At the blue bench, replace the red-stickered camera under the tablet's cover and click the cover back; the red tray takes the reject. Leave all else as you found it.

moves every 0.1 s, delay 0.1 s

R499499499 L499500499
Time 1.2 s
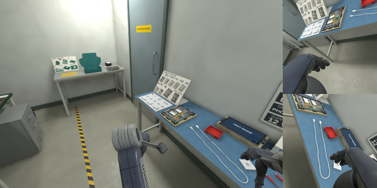C528 R607618317500600500533500595096t515488623i521606624m504606625r487607622l472604602e603622238 L503619336500600500468500405096t515512623i521394624m504394625r487393622l472396602e511617258 E519527

L499499500
L499497501501500499500
L501494503502500498500e499501504
L502491506504499498500e497502507
L503487508505499497500e498502509
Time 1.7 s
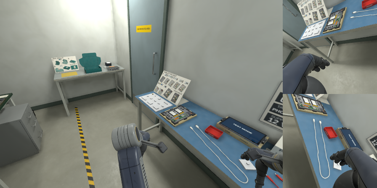C528 R607618317500600500533500595096t515488623i521606624m504606625r487607622l472604602e603622238 L503617338501600502468502405096t515512623i521394624m504394625r487393622l472396602e511617260 E519527

L505483510506500496500e497502511
L507480512507500496500e496502513
L507477513508499495500e495503515
L508474514509499494500e494504517
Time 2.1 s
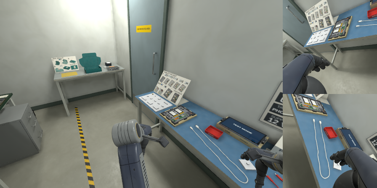C528 R607619317500600500532500595096t515488623i521606624m504606625r487607622l472604602e603622237 L507609343507599512469513406096t515512623i521394624m504394625r487393622l472396602e509618266 E519527

L510472513510500494500e492504518
L511470512511501494500e490504519
L513469511511502494500e489504521
L514469509511502494500e487504522
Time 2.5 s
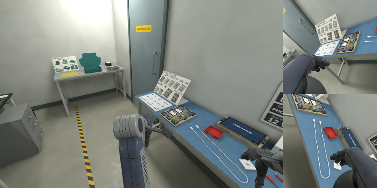C528 R607618317500600500533500595096t515488623i521606624m504606625r487607622l472604602e603622237 L512596350515595527471530409096t515512623i521394624m504394625r487393622l472396602e505619274 E519527

L516470507510503494500e485505523
L518472504509504494500e482505523
L519476501509505495500e480505523
L520481498508506496500e479505522
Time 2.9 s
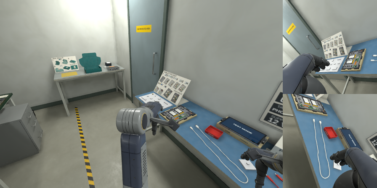C528 R607619317500600500532500595096t515488623i521606624m504606625r487607622l472604602e603622237 L521583353524589540469546417096t515512623i521394624m504394625r487393622l472396602e498621284 E519527

L522486496506507497500e477504522
L523492493504507498500e475504521
L522500491502507498500e473504519
L522507490500508499500e472504518
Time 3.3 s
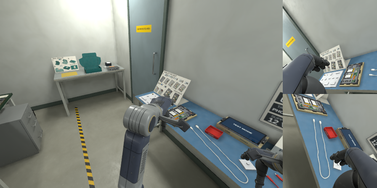C528 R607618317500600500532500595096t515488623i521606624m504606625r487607622l472604602e603622237 L531578351531584544463553424096t515512623i521394624m504394625r487393622l472396602e487623294 E519527

L521514488498508501500e471503517
L517516489497507501500e470501517
L509509493498505499500e469496520
L502502496499503498500e467491524
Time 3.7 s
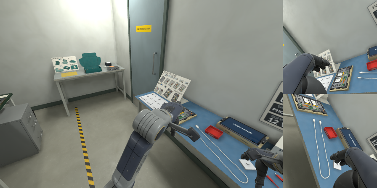C528 R607618317500600500532500595096t515488623i521606624m504606625r487607622l472604602e603622237 L540584347535586538454551427096t515512623i521394624m504394625r487393622l472396602e474623302 E519527

L496499499499502498500e465486526
L492500502498501499500e463482525
L489505503496501501500e461480522
L485512503495500502500e459481518
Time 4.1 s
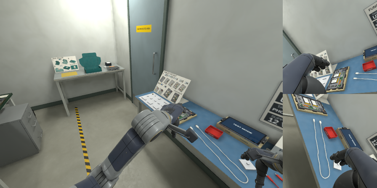C528 R607618317500600500532500595096t515488623i521606624m504606625r487607622l472604602e603622237 L539585347537586535454550427096t515512623i521394624m504394625r487393622l472396602e458615312 E519527

L482518504494499503500e458481514
L479522504493498505500e459481509
L477525504492496505500e461481505
L475527503491495505500e463482502
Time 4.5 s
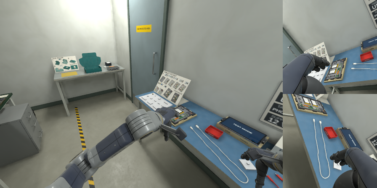C528 R607618317500600500532500595096t515488623i521606624m504606625r487607622l472604602e603622237 L531594349530591527453539421096t515512623i521394624m504394625r487393622l472396602e440607316 E519527

L473527502490495505500e465483500
L472526502490495505500e468485497
L473526501491494505500e471485496
L474524500491493505500e475486496
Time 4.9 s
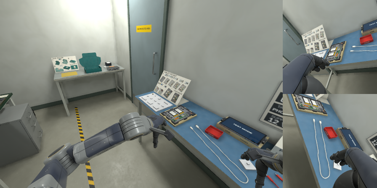C528 R607618317500600500532500595096t515488623i521606624m504606625r487607622l472604602e604622237 L519607350522596516458524413096t515512623i521394624m504394625r487393622l472396602e425600315 E519527

L476521499492494504500e479488495
L478517499493495503500e481490494
L482514498494495502500e485491495
L486510498496496502500e490493497
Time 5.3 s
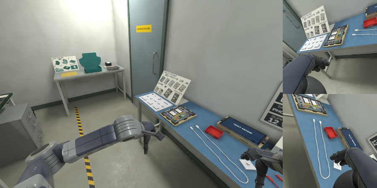C528 R607618317500600500532500595096t515488623i521606624m504606625r487607622l472604602e604622237 L508616349516599506465511407096t515512623i521394624m504394625r487393622l472396602e417596313 E519527

L491507498497498502500e493497498
L495504499e497498499
hold
hold
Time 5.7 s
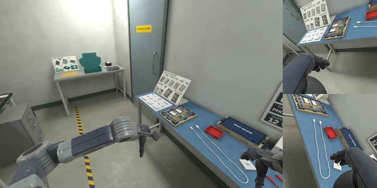C528 R607618317500600500532500595096t515488623i521606624m504606625r487607622l472604602e604622237 L505619349514599503467507406096t515512623i521394624m504394625r487393622l472396602e415595312 E519527

hold
hold
L500499498
L499498498
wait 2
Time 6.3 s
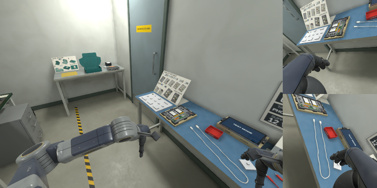C528 R607618317500600500532500595096t515488623i521606624m504606625r487607622l472604602e604622237 L505619349514599503467507406096t515512623i521394624m504394625r487393622l472396602e415595312 E519527

hold
B502501499
B506504496
B511508492
B516511489
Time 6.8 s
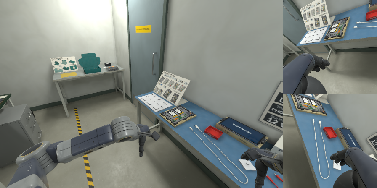C527 R607618318500600500533500595096t515488623i521606624m504606625r487607622l472604602e603622238 L505618349514599503467507406096t515512623i521394624m504394625r487393622l472396602e414595313 E519527

B521515486
L499500500 B526518482
B531521478
B536524476
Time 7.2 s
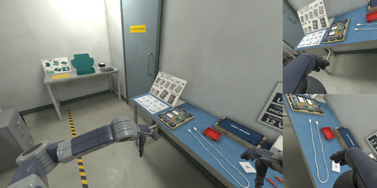C528 R607618318500600500532500595096t515488623i521606624m504606625r487607622l472604602e604622238 L505618349514599503467507406096t515512623i521394624m504394625r487393622l472396602e415595313 E519527

B540527473
B544529470
B547531468
B550533466
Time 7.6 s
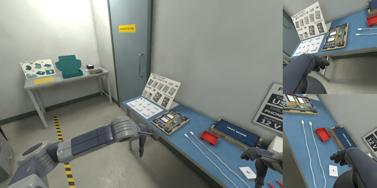C528 R607618317500600500533500595096t515488623i521606624m504606625r487607622l472604602e604622238 L505618349514599503467507406096t515512623i521394624m504394625r487393622l472396602e415595312 E519527

B553534464
B556536462
B557537461
B559538460
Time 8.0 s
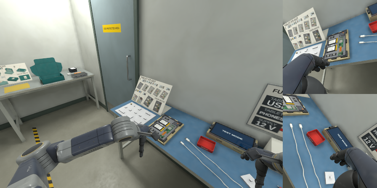C528 R607618317500600500533500595096t515488623i521606624m504606625r487607622l472604602e604622238 L505618349514599503467507406096t515512623i521394624m504394625r487393622l472396602e415595312 E519527

B560539460
B560539460
B560539459
B560539459
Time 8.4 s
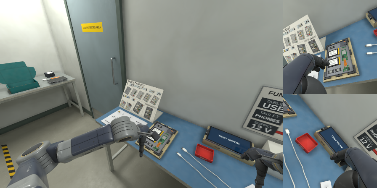C528 R607618317500600500532500595096t515488623i521606624m504606625r487607622l472604602e604622237 L505619349514599503467507406096t515512623i521394624m504394625r487393622l472396602e415595312 E519527

B558538460
B557537462
B555536463
B553534464
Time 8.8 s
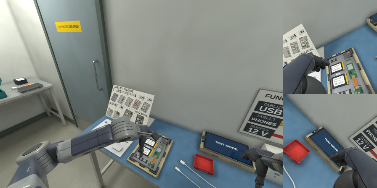C528 R607618317500600500533500595096t515488623i521606624m504606625r487607622l472604602e604622237 L505619348514599503467507406096t515512623i521394624m504394625r487393622l472396602e415595312 E519527

B550532466
B546531468
B543529471
B539526473
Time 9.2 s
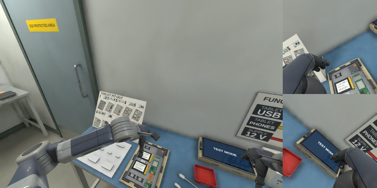C528 R607618317500600500533500595096t515488623i521606624m504606625r487607622l472604602e604622237 L505619348514599503467507406096t515512623i521394624m504394625r487393622l472396602e415595311 E519527

B535523476
B530520479
B526517483
B521514486
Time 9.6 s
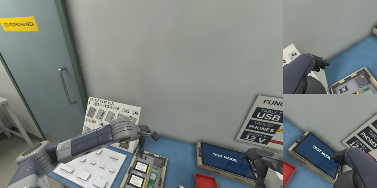C528 R607618317500600500533500595096t515488623i521606624m504606625r487607622l472604602e604622236 L505619348514599502467507406096t515512623i521394624m504394625r487393622l472396602e415595311 E519527

B515511489
B510507493
B505504497
hold
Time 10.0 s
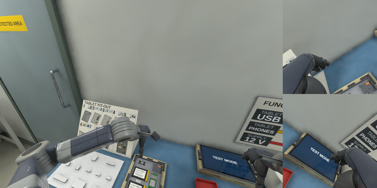C528 R607618317500600500532500595096t515488623i521606624m504606625r487607622l472604602e604622236 L505619348514599503467507406096t515512623i521394624m504394625r487393622l472396602e415595311 E519527

hold
hold
hold
hold
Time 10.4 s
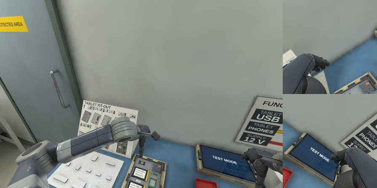C528 R607618317500600500533500595096t515488623i521606624m504606625r487607622l472604602e604622237 L505618349514599503467507406096t515512623i521394624m504394625r487393622l472396602e415595312 E519527

hold
hold
hold
E498510
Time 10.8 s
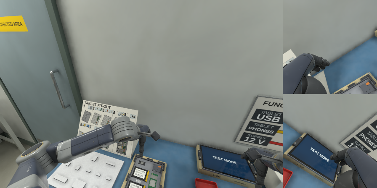C528 R607618317500600500532500595096t515488623i521606624m504606625r487607622l472604602e604622237 L505618348514599503467507406096t515512623i521394624m504394625r487393622l472396602e415595312 E519527

E495532
E491554
E490562
E492547
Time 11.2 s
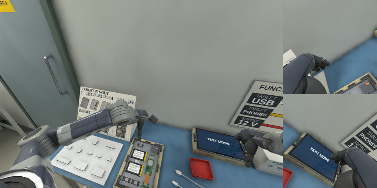C538 R604614321500600500530500595096t515488623i521606624m504606625r487607622l472604602e603617242 L501614350514599503470507405096t515512623i521394624m504394625r487393622l472396602e412590311 E517538

hold
hold
hold
hold
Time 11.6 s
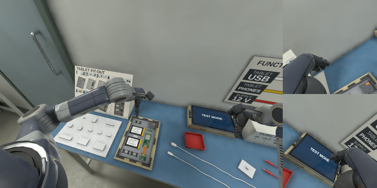C543 R603612324500600500528500596096t515488623i521606624m504606625r487607622l472604602e603615244 L500612351514599503472507404096t515512623i521394624m504394625r487393622l472396602e411589310 E516543

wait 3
Ri499500500m500496500
Ri497500500m500476497r500484501l500495502
Ri496500500m501449480r500456492l502471507
Ri495500500m502445456r502438465l506442491
Rm502465456r503452448l507441463
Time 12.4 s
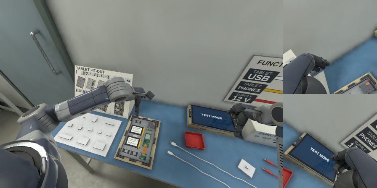C543 R603612324500600500528500596078t515488623i517605624m505556605r488562612l474573608e603615244 L500612351514599503472507404096t515512623i521394624m504394625r487393622l472396602e411589310 E516543

Rm501487473r503478457l505466455
Rl501493468
Rm500499495l500501487
Rr500500496l501500495
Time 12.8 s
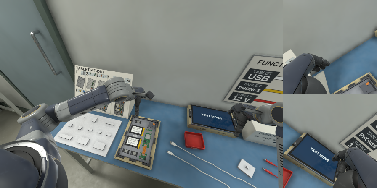C543 R603612324500600500528500596072t515488623i515605624m506544578r491540570l478539563e603615244 L500612351514599503472507404096t515512623i521394624m504394625r487393622l472396602e411589310 E516543

Rl500500497 Lm500502500
Li498500500m500519499r500511501l500502501
Rl500500499 Li496500500m500544485r500542494l502524507
Li495500500m501556462r502564467l506554496
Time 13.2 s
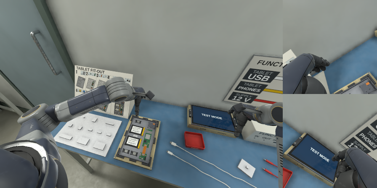C543 R603612324500600500528500596072t515488623i515605624m506544575r490540567l479539560e603615244 L500612351514599503472507404092t515512623i519394624m504415623r487409622l472402605e411589310 E516543

Lm502542456r503552448l507562468
Li498500500m502519468r502523454l504539454
Lm501504487r501503475l502512463
Lm501501494l500499483
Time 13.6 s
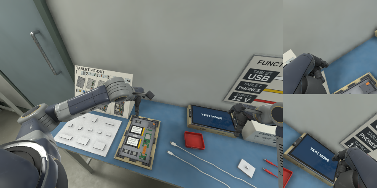C543 R603612324500600500528500596072t515488623i515605624m506544575r491540567l479539559e603615244 L500612351514599503472507404071t515512623i516395624m506456579r490459569l478462566e411589310 E516543

Lm500500495
Lr500500499
Lr500500499l501500499
hold
hold
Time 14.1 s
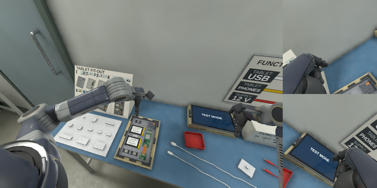C543 R603612324500600500528500596072t515488623i515605624m506544575r491540567l479539559e603615244 L500612351514599503472507404072t515512623i516394624m506456574r490460566l479461560e411589310 E516543

R490503502t500503501i500492502 L499509500500506500500t500497501i500503501
R480508505t500511502i500483500 L498517501500513501500t500489501i500511501
R472511508501500501500t500511501i500484497 L497519501499516501500t500489501i500511501
R468513510t500512500i500488492 L497518501499516501500t500488500i500512498
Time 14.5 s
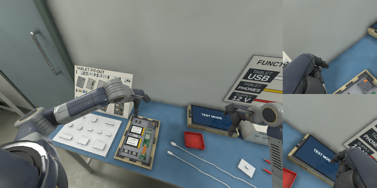C543 R595615326499600500528500596055t515497625i515589624m506544575r491540567l479539559e600618246 L499618351513599500457506410057t515503625i516405625m506456574r490460566l479461560e408591306 E516543

R465514511500500501500t500508497i501488483 L498516501500516501500t500491497i499513489
R464515511501500501500t500510491i501489486 L499515500500516501500t500489490i500515482e494500494
R463516510501499502500t500513483i501490491 L499515500499516501500t501487483i501511485e495498496
R463516510t500510485i500497498 L499514500499516500500i502510492e498499498
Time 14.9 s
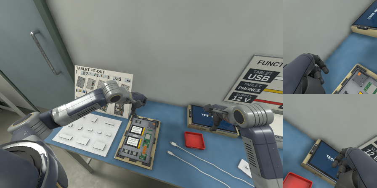C543 R579623331497600501528500596034t516511616i516575608m506544575r491540567l479539559e594621249 L499626352510599496436504423034t516489616i516422609m506456574r490460566l479461560e405592303 E516543

R463516511501500501500t501511490i501496500 L499513501499516500500t501489491i502510499
R462516511501500502500t499501501i500497499r500500499e489503509 L499513501500516501500t500490497i501511500
R463515511501500502500t500506500i502490497m500500497r500500498l500500498e490502509 L500512500500516501500t500490499i500505500
R464515511501500502500t501503499i500499500m500499500r499500500l500500501e488502510 L500513500499516501500t500495500i500501500
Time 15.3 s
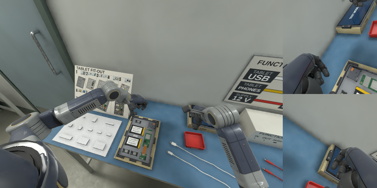C543 R563630337495600502528500596024t515518609i517570607m506544574r491540566l479539559e589622253 L498632352508599493419502441016t517476607i517433608m506457574r490460566l479461560e405592303 E516543

R463516511501500502500t501508496i501495499m500500499r500500499l500500499e488502510 L499513500499516501500t500499498i501504498m500500499r500500499l500500499
R463516511502500502500t501501498i499504502m500500501r500500501l500500501e488501511 L499513500500516501500t500504500i500502500m500500501r499500500l500500499
R463516510 L499513500500516501500t501498500r499500500l499500500
R464516510501499502500t500498500m500500501 L499513500499516501500m500500501r500500501l500500501
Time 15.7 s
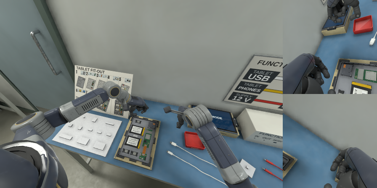C543 R546637342492600503528499596019t517523606i517570607m506544574r490540566l479539559e583623258 L498638353504599490407500463015t517476606i518435607m506457574r489460566l479461559e408593305 E516543

R465517511 L500514500499516501500
R466519510501500502500 L500515500500516501500t500497499i501504499m500500499r501500500l501500500
R467520509 L500515500500516502500t501492496i502509496m500500497r500500497l501500497
R470520508501500501500 L499516500500515502500t500499500i500499500m500499500r500500499l500500499
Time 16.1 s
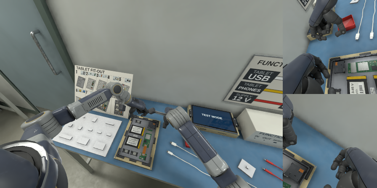C543 R531646347490599504527499596020t517522606i517571608m506543574r490540566l479539559e577623263 L497645353500599489401498487007t518470605i518439606m506457573r490460566l479461559e413595308 E516543

R475518508 L499517500499515501500m500500501e514500510
R479517506501500501500 L499519500499515501500r500500502
R484513504 L499518500500511501500r500500501
R489509502e497498505 L500516500500506501500
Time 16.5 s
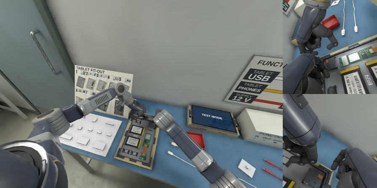C543 R521653350489599504527499596020t517522606i517571608m506543574r490540566l479539559e572622266 L497653353496599488400497508010t518471606i518435608m506457574r490460566l478461559e419596311 E516543

R495504500e500498503 L500509500
R499501499 L500502499
hold
hold
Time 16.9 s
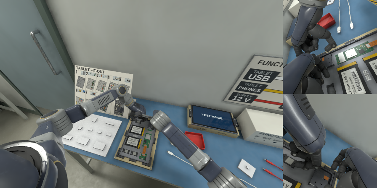C543 R519655351489599505527498596020t517522606i517571608m506543574r490540566l479539559e572622267 L496656354495599488401496510010t518471606i518435608m506457574r490460566l478461559e420597311 E516543

hold
hold
L501499499
R501498498
L501499499
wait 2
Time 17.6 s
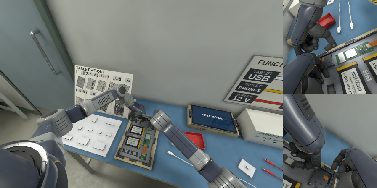C543 R519654351489599505527498596020t517522606i517571608m506543574r490540566l479539559e572622267 L496655354495599488401496510010t518471606i518435608m506457574r490460566l478461559e420597311 E516543

R499505499 L501505499t500496500i500504500
R497509500 L501511498501500499500t500495500i500505500
R497510500501499501500 L501513498
R498509500 L501512498i500503500
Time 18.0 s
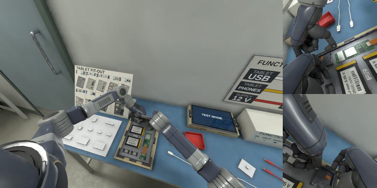C543 R518657351488599505526498596020t517522606i517571608m506543574r490540566l479539559e571622266 L497660354496599489401497510004t518467606i518439608m506457574r490460566l478461559e421599310 E516543

R499509499 L502510498t500499500i500502500
R499508499 L501509499i500499500
R499507499 L500507499t500501500i500499500
R499506499 L500506499t500502500i500498500
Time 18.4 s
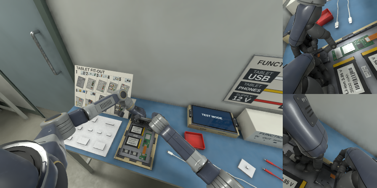C543 R517661351488599505526498596020t517522606i517571608m506543574r490540566l479539559e570623265 L497664354496599489401497510003t518466606i518439608m506457574r490460566l478461559e422601310 E516543

R500505499 L501506499t500503500
R501504499 L501506499t500502500e503499502
R501503499 L500507499
R501503500 L500509499
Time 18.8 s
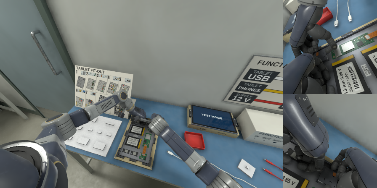C543 R517664352488599505526498596020t517522606i517571608m506543574r490540566l479539559e570623265 L497666354497599489400498510005t518468605i519439606m506457574r490460566l478461559e422601310 E516543

Li499498502
Lt500501502i499497503
Rt500504500 L499509499
hold
Rt501504500 Lt499502503i498496504
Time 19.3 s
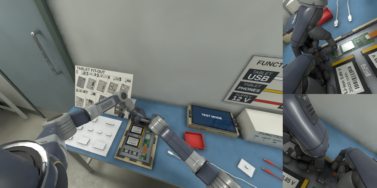C543 R518664352488599506526498596019t517524606i517571607m506543574r490540566l479539559e570623265 L497666355497599489400498510004t518468605i519439606m506457574r490460566l478461559e423601311 E516543

Rt500501500i500498500
Rt501507498i502491497m500500498r500501498l500500498 Li498495505
Rt501510496i502488495m500500497r500500497l501500497
Rt501510497i502489496m500500497 Lt500503503i498494505
Rt501511497i502488496m500500497r500500497l501501497
Rt501512496m500500497r500500497 Lt500503503i498493505
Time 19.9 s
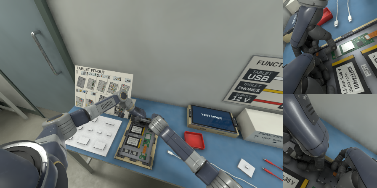C543 R518664352488599506526498596018t517524606i517570607m506544571r490540563l479539557e570623266 L497666355497599489400498510004t518468605i518440606m506457574r490460566l478461559e423601311 E516543

Ri502487495m500500497l500500498 Lt500503504i498493506
Rt501513495m500500497r500500497l500500498 Li498492506
Li497492506
R500499500t501515495i502486494m500500497r500501498l500501498 Lt499504504i497491506
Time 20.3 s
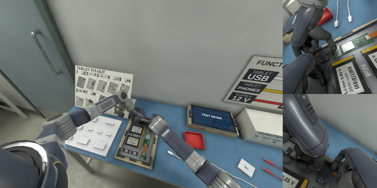C543 R518664352488599506526498596018t517524606i517570608m506544567r491540560l479540554e570623266 L497665355497599489400498510004t518467606i518439607m506457574r490460566l478461559e423601311 E516543

R500498500
R500496500t501516494i502484493m500500497r499501498l500501498
R500494500 Li497490505
R500492500 Lt499505503
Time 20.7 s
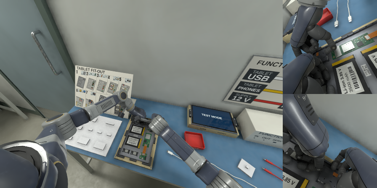C543 R518662352488599505526498596018t517524607i517570608m506544564r490541558l479541552e570623266 L497665355497599489400498510004t517467606i518439607m506457574r490460566l478461559e423601311 E516543

R500494500m500501499r500501499l500501499 Lt500506503
R501496500 Li497490505
R501499500 Li497489506
Ri503484493r500501499
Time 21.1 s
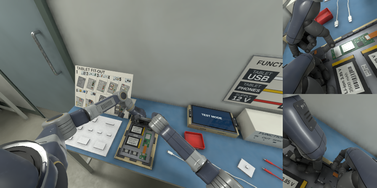C543 R518661352488599506526498596018t517524607i517570608m506545563r490542557l478542551e570623266 L497665355497599489400498510005t518468606i518439607m506457574r490460566l478461559e423601311 E516543

R500500500 Li497489506
Li497489506
Lt499505503
Li497489506
R500501501
hold
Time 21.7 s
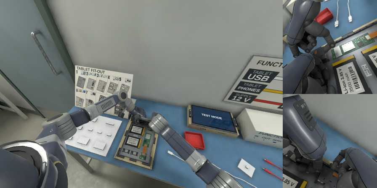C543 R518661352488599505526498596018t517524607i517570608m506545563r490542556l478542551e570623266 L497665355497599489400498510006t518468606i518438608m506457574r490460566l478461559e423601311 E516543

hold
Lt499506503i497488506
hold
R501492499t500513494i502486494 L500503498
R502479498t500512495i502488495 L501490498t499503502i498493504
R510470493500501500500t500511495i502489495e509497502 L503482498500496501500t500498498i500502499m500500499
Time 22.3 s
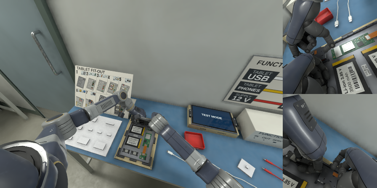C543 R518658352488599505526498596018t517524607i517570608m506545563r490542556l478542551e571622267 L497664354497599489400498510012t517473609i517433610m506457574r490460566l478461559e422600311 E516543

R523468482t500510496i502490496e515501491 L505481498501488500500t501493496i502512494m500500497r500500498l501500498
R533474472500502500500t500509496e516508477 L505486496501483499500t501492496i502512494r500500497
R538484466500503500500i501491496e513514466 L505490496501481498500t500498500i500502499m500500501r500500501l500500501
R541491465500503499500e509517459 L506494498501481498500t500502500i500499500r500500501
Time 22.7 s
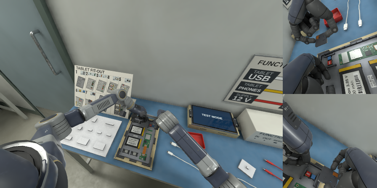C543 R528646343488599506529497596018t517524607i517570608m506545563r490542556l478542551e577626257 L499658353499599489400498491002t518466605i519442606m506457572r490460564l479461557e416600306 E516543

R543495465500503499500t500508497i501491497e502517454 L506495499501481499500t500500499i500502500m500499500r500499499l500499500
R543497466500504500500e494516451 L506496499500481499500t500502501i500500501m500499501r500500501l500500501
R542497465500504500500 L506497498501482498500t500499500i500502500m500499500r500499500l501500500
R542496464500504499500 L507497498501482499500t500500501i500498501m500500502r500500502
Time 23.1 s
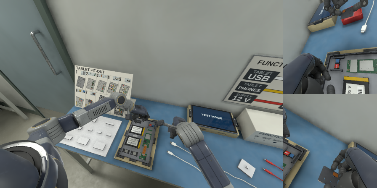C543 R547644328489599508534497594018t516524607i517570608m506545563r490542556l478542551e573633235 L502656354505599491407501462003t518467606i518441607m506456573r490460565l478461559e413602303 E516543

R542496465500504499500 L506497498501481499500e498503496
R543496465500504499500t501508497 L506498498501481498500e499505495
R543496465500504499500 L506499498501481498500
R543497465500504499500 L507499499501481499500
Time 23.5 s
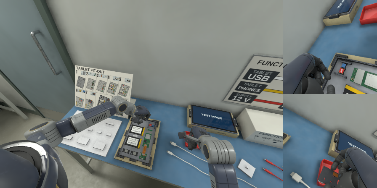C543 R566641313490599509540496592018t517524607i517570608m506545563r490542556l478542551e551636220 L505655354509599494422503438004t518467606i518440608m506456575r490460566l479461559e412604300 E516543

R543497465499504499500 L507499498501481499500
R543496465499503499500 L508499498501481499500
R542496465500503499500 L508500499501481499500
R540496467500503500500 L508500498501481499500
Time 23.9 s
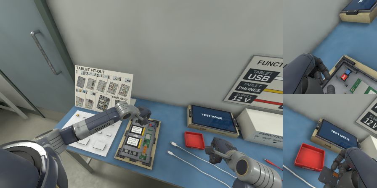C543 R585640298491599510544495589018t517524607i517570608m506545563r490542556l478542551e541635220 L508655353512599498443505418004t518467606i518440608m506456575r490460566l479461559e418613296 E516543

R536497471500502500500 L508500498501481499500
R530497476500502500500 L510500498501483499500e519512498
R522498481 L512501498501486499500
R514498488 L509501498500491499500
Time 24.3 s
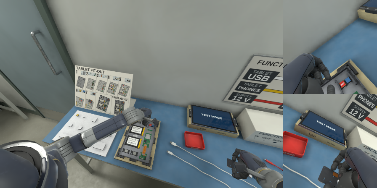C543 R599638287491599510547495588018t517524607i517570608m506545563r490542556l478542551e544636223 L512655353514599503467507406004t518467606i518440608m506456575r490460566l479461559e426619294 E516543

L504500499500496500500
R500500498
R499500499500500499500
hold
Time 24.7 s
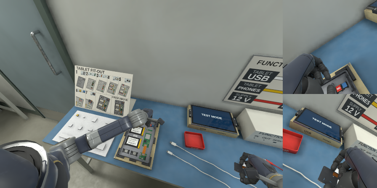C543 R601638285491599510547495588018t517524607i517570608m506545563r490542556l478542551e545636223 L514655353514599504473507404004t518467606i518440608m506456575r490460566l479461559e428619295 E516543

hold
hold
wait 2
R499500498
hold
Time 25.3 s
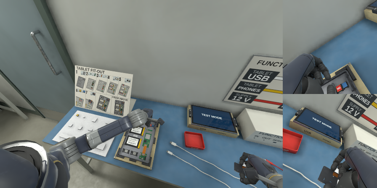C543 R601638285492599510547495588018t517524607i517570608m506545563r490542556l478542551e544636223 L514655353514599504473507404004t518467606i518440608m506456575r490460566l479461559e428619295 E516543

hold
hold
L501507498
L502514498
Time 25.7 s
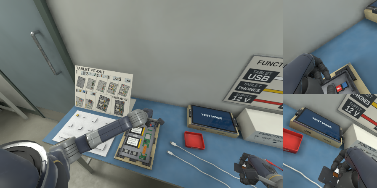C543 R601638284492599510547495588018t517524607i517570608m506545563r490542556l478542551e544636223 L514656353514599504473507404004t518467606i518440608m506456575r490460566l479461559e428620294 E516543

L501515498
L501514499
L501511499
L500509499
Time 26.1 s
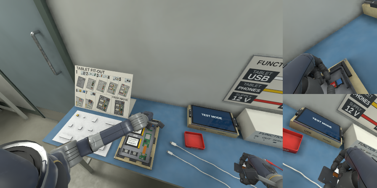C543 R601638284492599510547495588018t517524607i517570608m506545563r490542556l478542551e544636223 L515663353514599504473507404004t518467606i518440608m506456575r490460566l479461559e429622292 E516543

L499507499
L499505499
L500502499
hold
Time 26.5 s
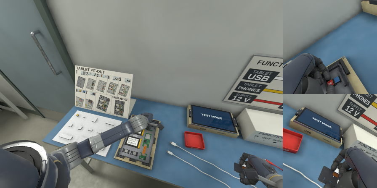C543 R601638285492599510547495588018t517524607i517570608m506545563r490542556l478542551e544636223 L515665353514599504473508404004t518467606i518440608m506456575r490460566l479461559e429622291 E516543

Li499499500
Lt500496500i500504500
hold
Lt500496500
Lt500500499i500501499
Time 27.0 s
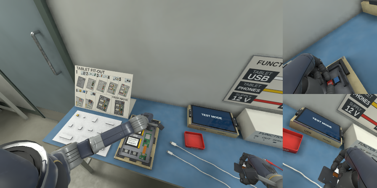C543 R601638285492599510547495588018t517524607i517570608m506545563r490542556l478542551e544636223 L515665353514599504473508404002t518466607i518441608m506456575r490460566l479461559e429623291 E516543

Lt500497497i501504497m500500498r500500498l500500499
Lt501494496i502507496m500500497r500500497l500500497
Lt501492496m500500497
Li501507497m500500497r500500497
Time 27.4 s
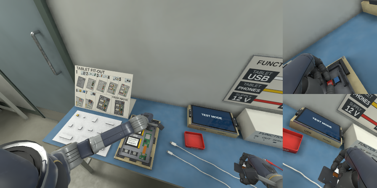C543 R601638285492599510547495588018t517524607i517570608m506545563r490542556l478542551e544636223 L515665353514599504473508404002t518466606i519442607m506456572r490460564l479461557e429623291 E516543

Lm500500497r500500497l501499498
Lm500500497l501499498
Lm500500497r500500497l501499498
L499500499m500500497r500500497l500500498
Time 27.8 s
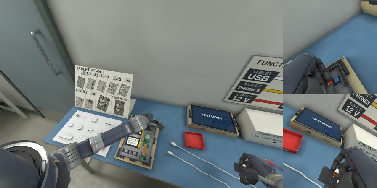C543 R601638285492599510547495588018t517524607i517570608m506545563r490542556l478542551e544636223 L515665353514599504473508404002t518466606i518441607m507456568r490460561l479460555e429623291 E516543

L499495499e499496506
L499489500m500500497r500499497l500500498
L500483499
L500481499
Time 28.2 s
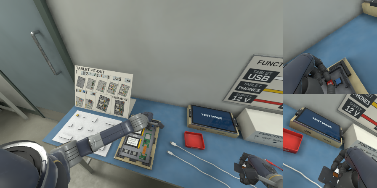C543 R601638284492599510547495588018t517524607i517570608m506545563r490542556l478542551e544636223 L515660353514599504473508404002t518466606i518441608m507456565r491459557l479460552e428621293 E516543

L500488499m500499498r499499499l500499499
hold
hold
Rt499508497 Lr500499499l500499499
hold
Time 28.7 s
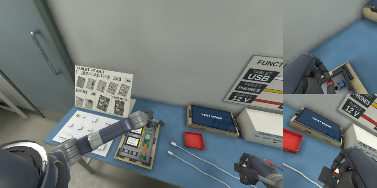C543 R601638284492599510547495588018t517524607i517570608m506545563r490542556l478542551e544636223 L515658353514599504473507404003t518466606i518441608m507455563r490458557l478459551e428620294 E516543

L499500499
hold
L499500499
hold
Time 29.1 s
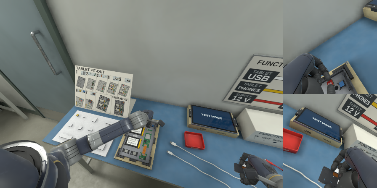C543 R601638284492599510547495588018t516524607i517570608m506545563r490542556l478542551e544636223 L514658353514599504473507404003t518466606i518441608m507455563r490458556l478458551e428620294 E516543

hold
L503486498
L508474496
L523475490500505500500e511489521
L537482485500511500500e517487525
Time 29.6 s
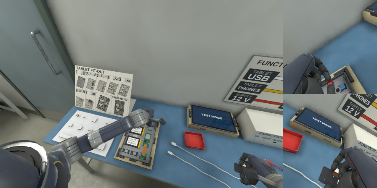C543 R601638284492599510547495588018t516524607i517570608m506545563r490542556l478542551e544636223 L517651351514599504472507404003t518466606i518441608m507455563r490458556l478458551e431618299 E516543

L544489483500515500500e522489523
L546495482500517500500e523490520
L544497482500518499500e523489518
L542499482500518499500e523489516
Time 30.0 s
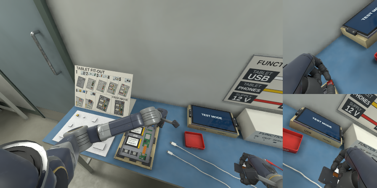C543 R601638284492599510547495588018t516524607i517570608m506545563r490542556l478542551e544636223 L537647344514599500450507413003t518466606i518441608m507455563r490458556l478458551e441613308 E516543

L541501483501518499500e524489514
L542502484501518499500
L543504483500518499500
L544507483500518499500
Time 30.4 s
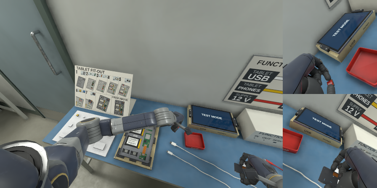C543 R601638284492599510547495588018t516524607i517570608m506545563r490542556l478542551e544636223 L556648337514599497428508431003t518466606i518441608m507455563r490458556l478458551e453608314 E516543

L540510484501515499500e531490506
L534511486501511499500
L525510489500507499500
L517508493500503499500
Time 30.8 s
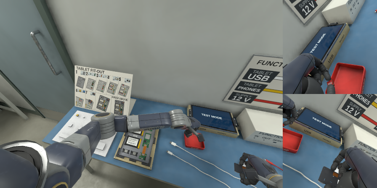C543 R601638284492599510547495588018t516524607i517570608m506545563r490542556l478542551e544636223 L573652330513599494416508447003t518466606i518441608m507455563r490458556l478458551e466604315 E516543

L508505496
hold
hold
L499499500
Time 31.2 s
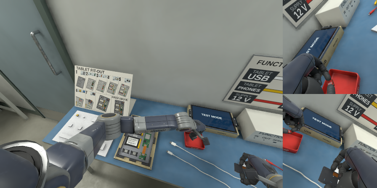C543 R601638284492599510547495588018t516524607i517570608m506545563r490542556l478542551e544636223 L576654329514599494415508448003t518466606i518441608m507455563r490458556l478458551e468605315 E516543

L499501499
Rt501508497 L499507499
L499514498
L499516498501501500500
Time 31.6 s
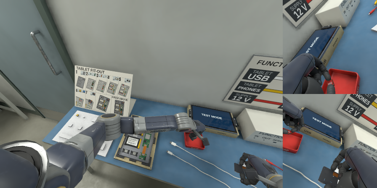C543 R601638284492599510547495588018t516524607i517570608m506545563r490542556l478542551e544636223 L576657329514599494415508448003t518466606i518441608m507455563r490458556l478458551e468606314 E516543

L498515498
L498513499
L499511499
L499510499e501500499
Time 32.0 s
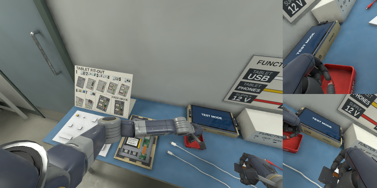C543 R601638284492599510547495588018t516524606i517570608m506545563r490542556l478542551e544636223 L576663328513599494415509449003t518466606i518441608m507455563r490458556l478458551e468608312 E516543

L499508499
L499505500
L500504499t500494497i501505498
Lt500498499i500502499
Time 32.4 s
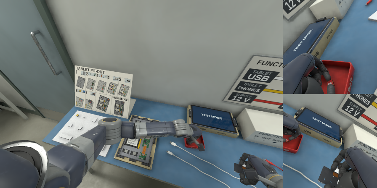C543 R601638284492599510547495588018t516524606i517570608m506545563r490542556l478542551e544636223 L576667328514599494415509449003t518466606i518441608m507455563r490458556l478458551e469609311 E516543

L499500499t500501500i500499500
Lt500502500i500498500
hold
Li500498500m500501503r500501502l500501502
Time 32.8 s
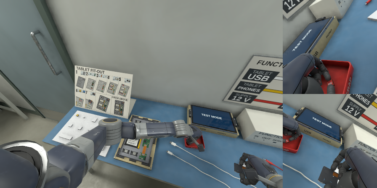C543 R601638284492599510547495588018t516524606i517570608m506545563r490542556l478542551e544636223 L576667328514599495415509449004t518467606i518440608m507455563r490458556l478458551e469609311 E516543

Lm500501507r500501503l500501503
Lm500502507r500502507l501502506
Lm500500506r500501506l500501503
Lm500500505
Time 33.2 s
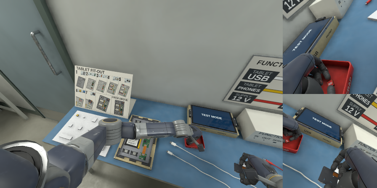C543 R601638284492599510547495588018t516524606i517570608m506545563r490542556l478542551e544636223 L576667328514599494415509449005t518468606i518439608m507457570r490459561l478460555e469609311 E516543

Lr500500502l500500502
L499497499r500500502
L499485499r500500502
L497472500r500500502l500500502
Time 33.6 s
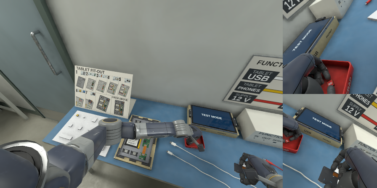C543 R601638284492599510547495588018t516524606i517570608m506545563r490542556l478542551e544636223 L576666328513599494415509449005t518468606i518439608m507457574r490460564l478460557e468608312 E516543

L489463502500499500500
L479461504500497500500e480492511
L466469508500496500500l501501501e469496508
L455481510499496500500e460502501
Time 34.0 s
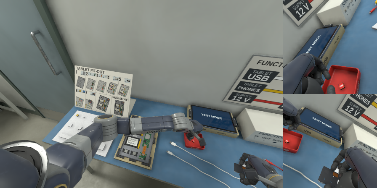C543 R601638284492599510547495588018t516524606i517570608m506545563r490542556l478542551e544636223 L570650330514599495416510446005t518468606i518439608m507457574r490460566l478460559e459606316 E516543

L449490511499495500500e456507495
L448497511500495501500e455508490
L448500512500495501500e456508486
L448500512499494500500e457507483
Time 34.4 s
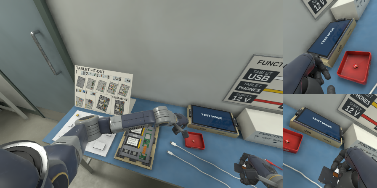C543 R601638284492599510547495588018t516524606i517570608m506545563r490542556l478542551e544636223 L548647335515599496421509440005t518468606i518439608m507457574r490460566l479461560e440609311 E516543

L448501511499494501500e459505481
L448501511500494501500e461503479
L449500512500494501500e462501477
L449500512499494500500e465499476
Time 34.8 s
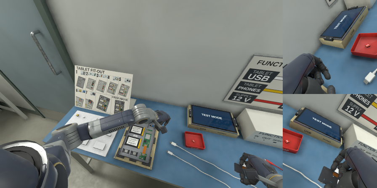C543 R601638284492599510547495588018t516524606i517570608m506545563r490542556l478542551e544636223 L525647341515599497427509433005t518468606i518439608m507457574r490460566l479461560e422611301 E516543

L449500512499494500500e467497475
L449500512500493501500e469496475
L449500511500493501500e471494475
L449500511500493501500
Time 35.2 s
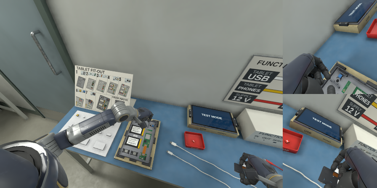C543 R601638284492599510547495588018t516524606i517570608m506545563r490542556l478542551e544636223 L503647346515599499434509425005t518468606i518439608m507457574r490460566l479461560e408610289 E516543

L449499512499493501500
L450499512499494500500
Rt502508498i501492497 L450500512500494500500e480489477
L449500511500493501500e482488479
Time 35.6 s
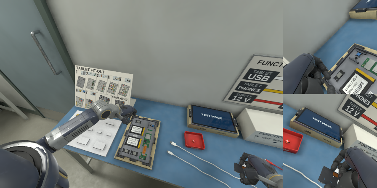C543 R601638285492599510547495588018t516524606i517570608m506545563r490542556l478542551e545636223 L481647352515599499442509419005t518468606i518439608m507457574r490460566l479461560e398606278 E516543

L449499511500493501500e485490480
L450499512500493500500e488491482
L449500512500493500500e490491484
L450500512500493500500
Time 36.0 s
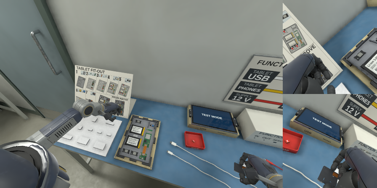C543 R601638285492599510547495588018t518524607i517570608m506545563r490542556l478542551e545636223 L458647357515599501451508413005t518468606i518439608m507457574r490460566l479461560e392602269 E516543

L450499512500494500500
L450499511500494501500
L450499511500494501500e495493495
L450499512500494500500e495492498
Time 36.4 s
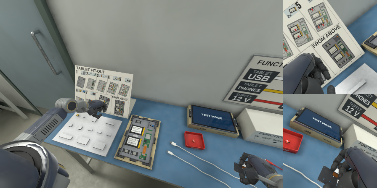C543 R602638285492599510547495588018t518524607i517570608m506545563r490542556l478542551e545636223 L435647363514599502460508409005t518468606i518439608m507457574r490460566l479461560e390599265 E516543

L449500512500494500500e497495501
L450503511500495501500e499497503
L451506511500495501500e500498506
R501500499 L453509511500495500500e501499509
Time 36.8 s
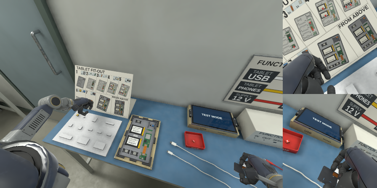C543 R602638285492599510547495588018t518524607i517570608m506545563r490542556l478542551e545636223 L413648369514599503467508406005t518468606i518439608m507457574r490460566l479461560e389597267 E516543

L458511509500496500500e503501511
Rt499508497 L465513507500497501500e504502511
L475512506e503501511
L482509504
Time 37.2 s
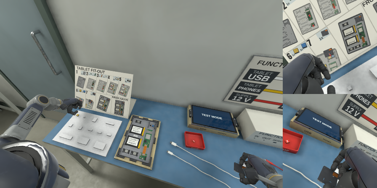C543 R602638285492599510547495588018t517524607i517570608m506545563r490542556l478542551e545636223 L395654373514599503472507404005t518468606i518439608m507457574r490460566l479461560e391598272 E516543

L490504501
L498501499500499500500
hold
hold
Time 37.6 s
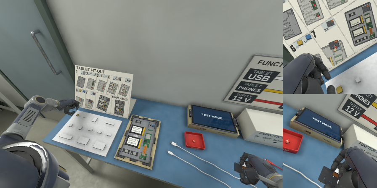C543 R602638285492599510547495588018t517524607i517570608m506545563r490542556l478542551e545636223 L392656374514599503473507404005t518468606i518439608m507457574r490460566l479461560e391598273 E516543

L501499499
hold
hold
L502498499
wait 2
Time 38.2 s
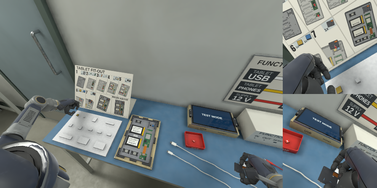C543 R602638285492599510547495588018t517524607i517570608m506545563r490542556l478542551e545636223 L392655374514599503473507404005t518468606i518439608m507457574r490460566l479461560e391598273 E516543

hold
L501505497
L501512496
L501514496
L501511497
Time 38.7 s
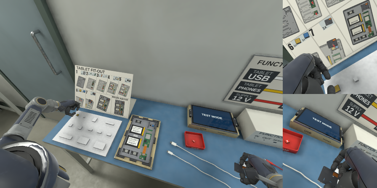C543 R602638285492599510547495588018t517524607i517570608m506545563r490542556l478542551e545636223 L392659373514599503473507404005t518468606i518439608m507457574r490460566l479461560e392600272 E516543

L501509497
L501508498
L500506499
L500504499
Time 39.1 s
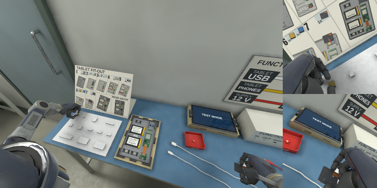C543 R602638285492599510547495588018t517524607i517570608m506545563r490542556l478542551e545636223 L392664372514599503473507404005t518468606i518439608m507457574r490460566l479461560e394602273 E516543

hold
hold
Lt500496500i500504500
Lt500495500i500505500
hold
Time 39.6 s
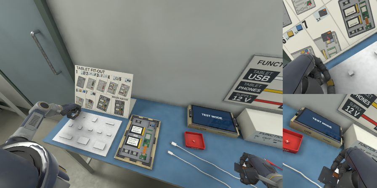C543 R602638285492599510547495588018t517524607i517570608m506545563r490542556l478542551e545636223 L392665372514599503473507404003t518466606i518440608m507457574r490460566l479461560e394602273 E516543

Lt500501499i500501499
Lt500497497i501504497m500500499r500500499l500500499
Li501505497m500500497r500500497l500500497
Lt501495498
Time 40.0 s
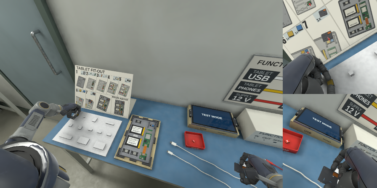C543 R602638285492599510547495588018t517524607i517570608m506545563r490542556l478542551e545636223 L392664372514599503473507404002t517466606i518441608m507457573r490460566l479461559e394602273 E516543

Lt501494498i501505498m500500497r500500497
Lt501493497i501506497m500500497r500500497l501499498
Li501507497m500500497l501499498
Lt501492496i501508496m500500497r500500497l501499498
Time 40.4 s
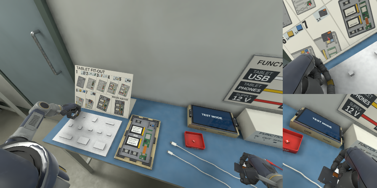C543 R602638285492599510547495588018t517524607i517570608m506545563r490542556l478542551e545636223 L392664372514599503473507404002t518466606i518441608m507457569r490460562l479460556e394602273 E516543

L501498499m500500497r500500497l500500498
L501493499
L500487499m500500497r500499497l500500498
L500482498e494491496
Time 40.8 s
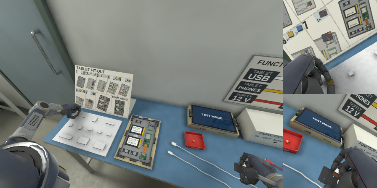C543 R602638285492599510547495588018t517524607i517570608m506545563r490542556l478542551e545636223 L392663372514599503473507404002t518466606i518441608m507457566r490460559l479460553e393601272 E516543

L501481498e493490496
L501488499m500499499r499499499l500499499
hold
hold
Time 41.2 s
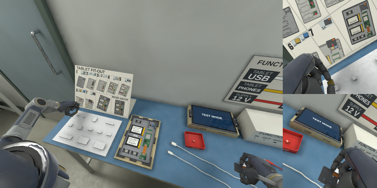C543 R602638285492599510547495588018t517524607i517570608m506545563r490542556l478542551e545636223 L392657372514599503473507404002t518466606i518441608m507456564r490459557l479459552e391599271 E516543

Lm500499499r500498499l500499499
L501496499
L504486498
L509476497
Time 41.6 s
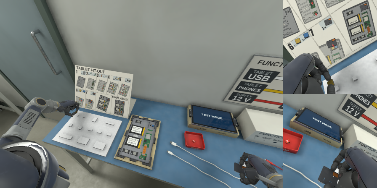C543 R602638285492599510547495588018t517524607i517570608m506545563r490542556l478542551e545636223 L392656372514599503473507404003t518466606i518441608m507455563r490457556l478458551e391598271 E516543

L524477495
L539482493e496495489
L547489492e497497490
L549495491501500500500e499501493
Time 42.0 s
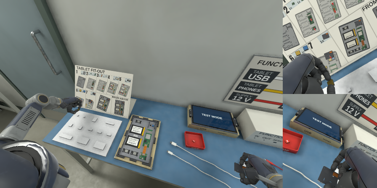C543 R602638285492599510547495588018t517524607i517570608m506545563r490542556l478542551e545636223 L405648370514599504473507404003t518466606i518441608m507455563r490457556l478458551e389596266 E516543

L551499491e501504496
L551499491e503505500
L551499491500501499500e504505504
L551500491
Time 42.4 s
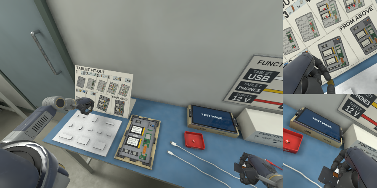C543 R602638285492599510547495588018t517524607i517570608m506545563r490542556l478542551e545636223 L427647367514599504473508404003t518466606i518441608m507455563r490457556l478458551e390598266 E516543

L550500491
L551499491
L551499491e511512514
L551500490e513513516
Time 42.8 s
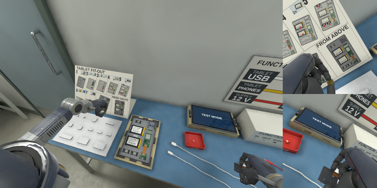C543 R602638285492599510547495588018t517524607i517570608m506545563r490542556l478542551e545636223 L449647363514599504473508404003t518466606i518441608m507455563r490457556l478458551e394603270 E516543

L550500491e516515518
L550499491e519516519
L550499491e522515521
L550500491e524514522
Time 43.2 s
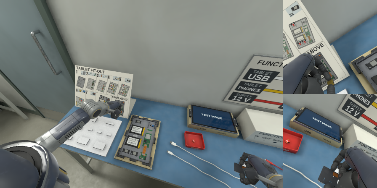C543 R602638285492599510547495588018t517524607i517570608m506545563r490542556l478542551e545636223 L471647360514599504472508404003t518466606i518441608m507455563r490457556l478458551e402610279 E516543

L550501491e526514522
L550503491e528513522
L549506491501501499500e530512521
L548509491e530510519
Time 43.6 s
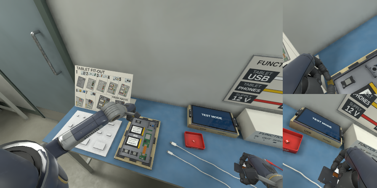C543 R601638285492599510547495588018t517524607i517570608m506545563r490542556l478542551e545636223 L494648356514599504472508404003t518466606i518442608m507455563r490457556l478458551e414616289 E516543

L542511492
L535512494
L526512495
L517509496
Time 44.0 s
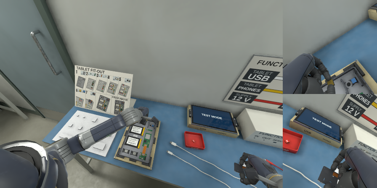C543 R601638284492599510547495588018t517524607i517570608m506545563r490542556l478542551e544636223 L511654353515599504472508404003t518466606i518442608m507455563r490457556l478458551e425619294 E516543

L509504497
hold
hold
L499500500
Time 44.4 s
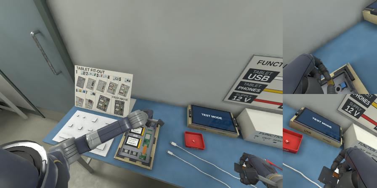C543 R601638284492599510547495588018t517524607i517570608m506545563r490542556l478542551e544636223 L514656353515599505472509404003t518466606i518442608m507455563r490457556l478458551e427620294 E516543

L499501499
L500506499
L500512499501501499500e499502496
L500514499e498502495
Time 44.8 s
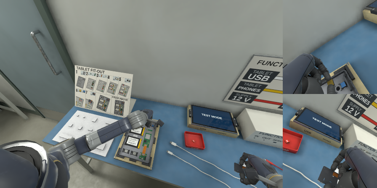C543 R601638285492599510547495588018t517524607i517570608m506545563r490542556l478542551e544636223 L514658353515599505472509405003t518466606i518442608m507455563r490457556l478458551e427620293 E516543

L499512499501501499500
L500510499
L500508499500500499500
L500506499
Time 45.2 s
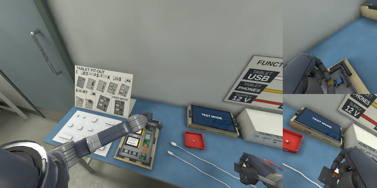C543 R601638285492599510547495588018t517524607i517570608m506545563r490542556l478542551e544636223 L515663353517598506470510405003t518466606i518442608m507455563r490457556l478458551e427622291 E516543

L499505500
hold
hold
Lt500494497i501506497
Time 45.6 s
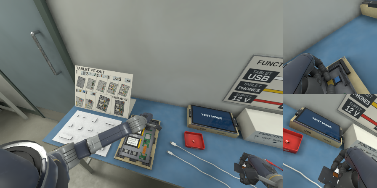C543 R601638285492599510547495588018t517524607i517570608m506545563r490542556l478542551e544636223 L514665353517598506471511405003t518466606i518442608m507455563r490457556l478458551e427622290 E516543

Lt500498499i500502499
R498500501 L500499499t500501500i500499500
R488501508 L500494499t500502500i500498500
R477502517500499501500 L499486499t500501500i500499500
R468503525500498501500 L494476499t500505500i499494500m500501503r500502502l500501502
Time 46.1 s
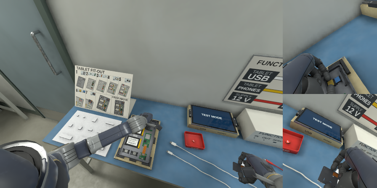C543 R598639287492599510547495588018t517524607i517570608m506545563r490542556l478542551e542635222 L514663353517598505471510405005t518467606i518440608m507455563r490457556l478458551e426621291 E516543

R462504530501497501500 L487471499t499512501i498486500m500502507r500501504l500501503e488491506
R459505533501497501500e497499494 L475471498t498514502i498483500m500501508r500502507l501502506e480489501
R458505533500497501500 L464474496499500501500t498511501m500501507l500501504
R458504533500496501500 L456479496t498506500m500500505r500500504l500500503
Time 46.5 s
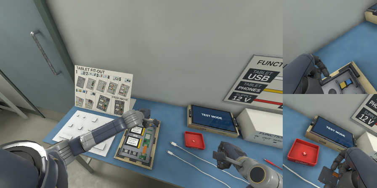C543 R581641301489599510543496590018t517524607i517570608m506545563r490542556l478542551e542635219 L506651352517598506471510405023t517480608i516426608m507457570r490459561l478460555e418617290 E516543

R458504533501496501500 L453484496498500501500r500500502l500500502
R458505533501496501500 L452487496498499502500r500500502e468485480
R459505534501496501500 L452489496
R459505534501496502500 L452489497499500501500r500500502l501500501
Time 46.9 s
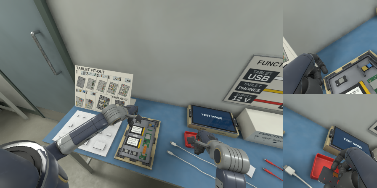C543 R562643316488599509538496593018t517524607i517570608m506545563r490542556l478542551e561636223 L486644351515599504472508404029t515483607i516422608m507457573r490459564l478460558e404612279 E516543

R459505533501496502500 L453489497498500502500r500501501
R459505533501496502500 L458489497t501501500m500500501r500501501
R459505533501496502500 L464491497l500501501e482484481
R459506533501496502500 L472493497
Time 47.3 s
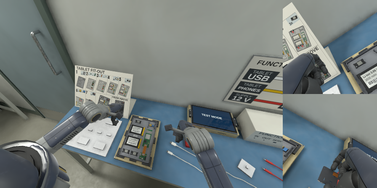C543 R544646332486599509532496595018t517524607i517570608m506545563r490542556l478542551e577631242 L466640350513599502472506404029t516484607i516422608m507457574r490460566l479460559e395605269 E516543

R460507533501497502500e505483546 L480495498499500501500
R464509530500498502500 L490497499
R469509525501498501500
R477508519
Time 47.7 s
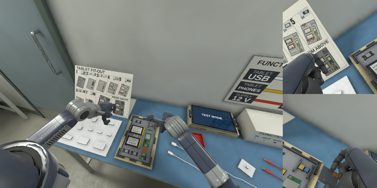C543 R527650345484598508528497596018t517524607i517570608m506545563r490542556l478542551e577624260 L459638349513599502472505404029t516484607i516422608m507457574r490460566l478461559e392603266 E516543

R484506513 L501499498
R492503506500500502500
hold
hold
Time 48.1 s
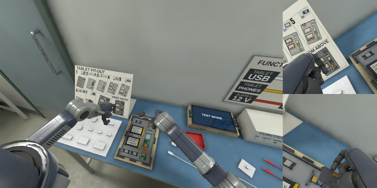C543 R521652351483598508527497596018t517524607i517570608m506545563r490542556l478542551e575623264 L459638349513599501472505404029t516484607i516422608m507457574r490460566l478461559e392603266 E516543

hold
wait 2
R501499499
R502499499
hold
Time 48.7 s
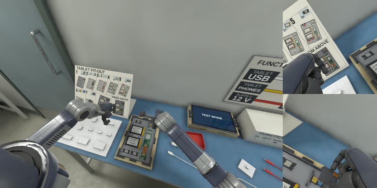C543 R521652351483598508527496596018t517524607i517570608m506545563r490542556l478542551e575623264 L459638349513599501472505404029t516484607i516422608m507457574r490460566l478461559e392603266 E516543

hold
hold
R498506499
R495512500
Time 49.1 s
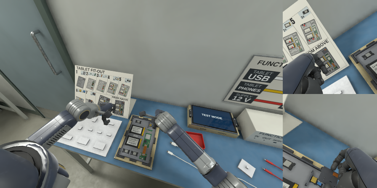C543 R521653351483598508527496596018t517524607i517570608m506545563r490542556l478542551e574623264 L459638349513599501472505404029t516484607i516422608m507457574r490460566l478461559e392603266 E516543

R494514500
R495514500
R496512499500499501500
R498510499
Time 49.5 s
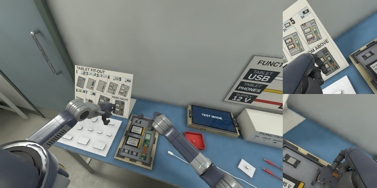C543 R518659351482598508526497596018t517524607i517570608m506545563r490542556l478542551e573624263 L459638349513599501472505404029t516484607i516422608m507457574r490460566l478461559e392603266 E516543

R499509499
R499507500
R500505499
R501504499t500506498i501494498
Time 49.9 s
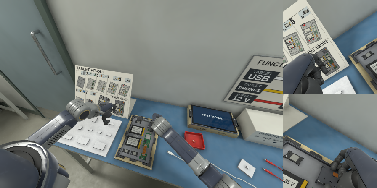C543 R518663351482598508526497596018t517524607i517570608m506545563r490542556l478542551e572624262 L459638349513599501472505404029t516484607i516422608m507457574r490460566l478461559e392603266 E516543

Rt500502499i500498499
Rt500499500i500501500
Rt500498500i500502500
hold
hold
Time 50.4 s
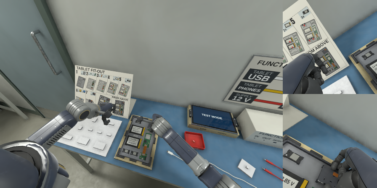C543 R518664351482598508526497596020t517523607i517571608m506545563r490542556l478542551e572625262 L459638349513599501472505404029t516484607i516422608m507457574r490460566l478461559e392603266 E516543

hold
hold
R499495500499500496500e500494511
R498492500498501493500t500504500i500495500m500499511r500498510l501497509e498490517
R498493500498501495500t501512500i501488500
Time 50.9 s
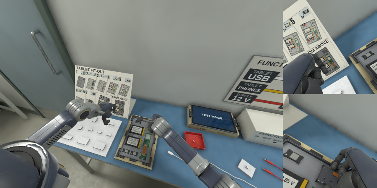C543 R517662352486599507526497596021t517522607i517572608m506545563r490542556l478542551e572622266 L459638349513599501472505404029t516484607i516422608m507457574r490460566l478461559e392602266 E516543

R500497499499500498500i502488500
Ri501494500
R501499499t500504500i500495500
Rt500503500i500497500
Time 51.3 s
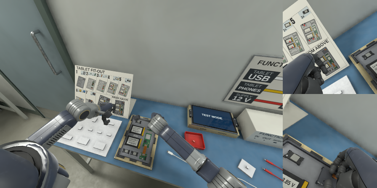C543 R517661352489599506527497596003t518534607i518561608m506543574r490540566l479539560e571622267 L459638349513599501472505404029t516484607i516422608m507457574r490460566l478461559e392603266 E516543

Rt500494499i501497499
Rt500498498i501494497m500500499r500500498l500500498
R501500499t500501500i500499500m500500501r500499500l500501500
Rt500503499i500498499m500500499r500500499
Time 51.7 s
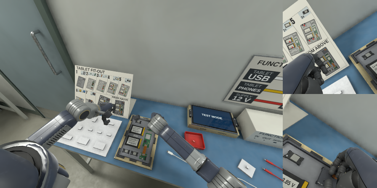C543 R517661352489599506527497596003t518532606i519556607m506543573r490540565l479539559e571622267 L459638349513599501472505404029t516484607i516422608m507457574r490460566l478461559e392603266 E516543

Rt500503499i500498499m500500499l500500499
R501501499i500499499m500500499l500500499
R500503499t500499501i499503501m500500501r500500501l500499500
R500505499t500498501i499506501
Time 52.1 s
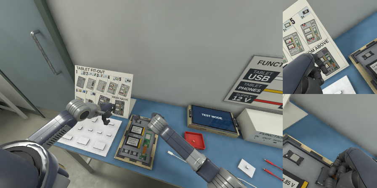C543 R517662352489599506527497596000t518536605i519555606m506543572r490540565l479539558e571622267 L459638349513599501472505404029t516484607i516422608m507457574r490460566l478461559e392603266 E516543

R500506498
R501507498t500498501m500500501
R501510498i499503501
R501513499t500497503
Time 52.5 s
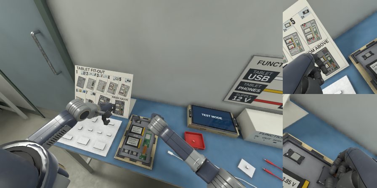C543 R517663352489599507526497596001t517535604i518559606m506543574r490540566l478539559e571622267 L459638349513599502472505404029t516484607i516422608m507457574r490460566l478461559e392603266 E516543

R501515498i499503503
Rt500497504i499504503
Rt500496505i499504504
hold
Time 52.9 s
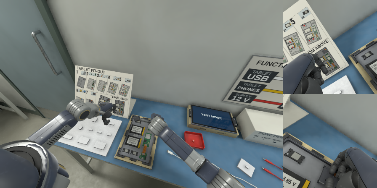C543 R517664353489599507526496596001t517535604i518559606m506543574r490540566l478539559e571622267 L459638350513599502472505404029t516484607i516422608m507457574r490460566l478461559e393603267 E516543

hold
R502506498t500495506i499505504
R502496498t500489507i498511504
R505482496t499479505i497521503
R508468491t499475501i497521499
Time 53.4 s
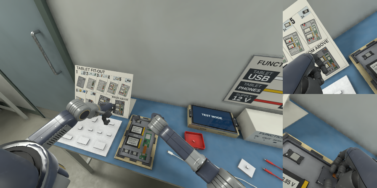C543 R518660351489599505527498596017t517525610i517570610m506543574r490540566l478539559e572622266 L459638349513599501472505404029t516484607i516422608m507457574r490460566l478461559e393602266 E516543

R516462484t498488499i499510498e513499494
R524465478t499499497i500500498e516502488
R529471474e516506481
R531477473e514508477
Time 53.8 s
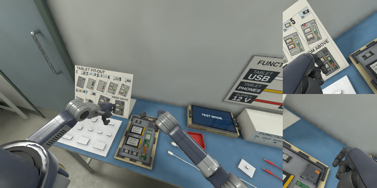C543 R527645343489599506527497596031t516515607i516579608m506543574r490540566l478539559e578624261 L459638349513599501472505404029t516484607i516422608m507457574r490460566l478461559e392603266 E516543

R529482474e511508477
R525486477
R520489482
R515492487
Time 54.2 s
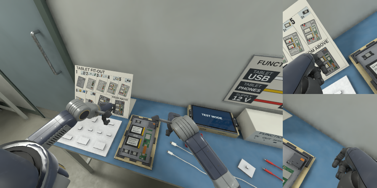C543 R538639334489599506527497596030t516516607i516578608m506543574r490540566l478539559e581627251 L459638349513599501472505404029t516484607i516422608m507457574r490460566l478461559e392602266 E516543

R508496493
hold
hold
hold
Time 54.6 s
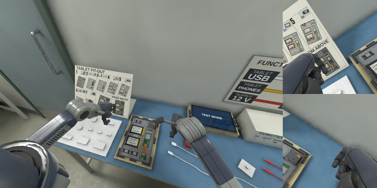C543 R540638332489599506527497596030t516516607i516578608m506543574r490540566l478539559e581627250 L459638349513599501472505404029t516484607i516422608m507457574r490460566l478461559e392602266 E516543

hold
hold
hold
hold
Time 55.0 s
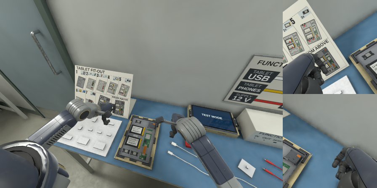C543 R540638332489599506527497596030t516516607i516578608m506543574r490540566l478539559e581627250 L459638349513599501472505404029t516484607i516422608m507457574r490460566l478461559e392602266 E516543

hold
hold
hold
hold
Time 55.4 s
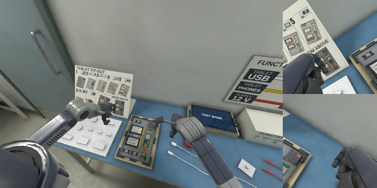C543 R540638332489599506527497596030t516516607i516578608m506543574r490540566l478539559e581627250 L459638349513599501472505404029t516484607i516422608m507457574r490460566l478461559e392602266 E516543

done
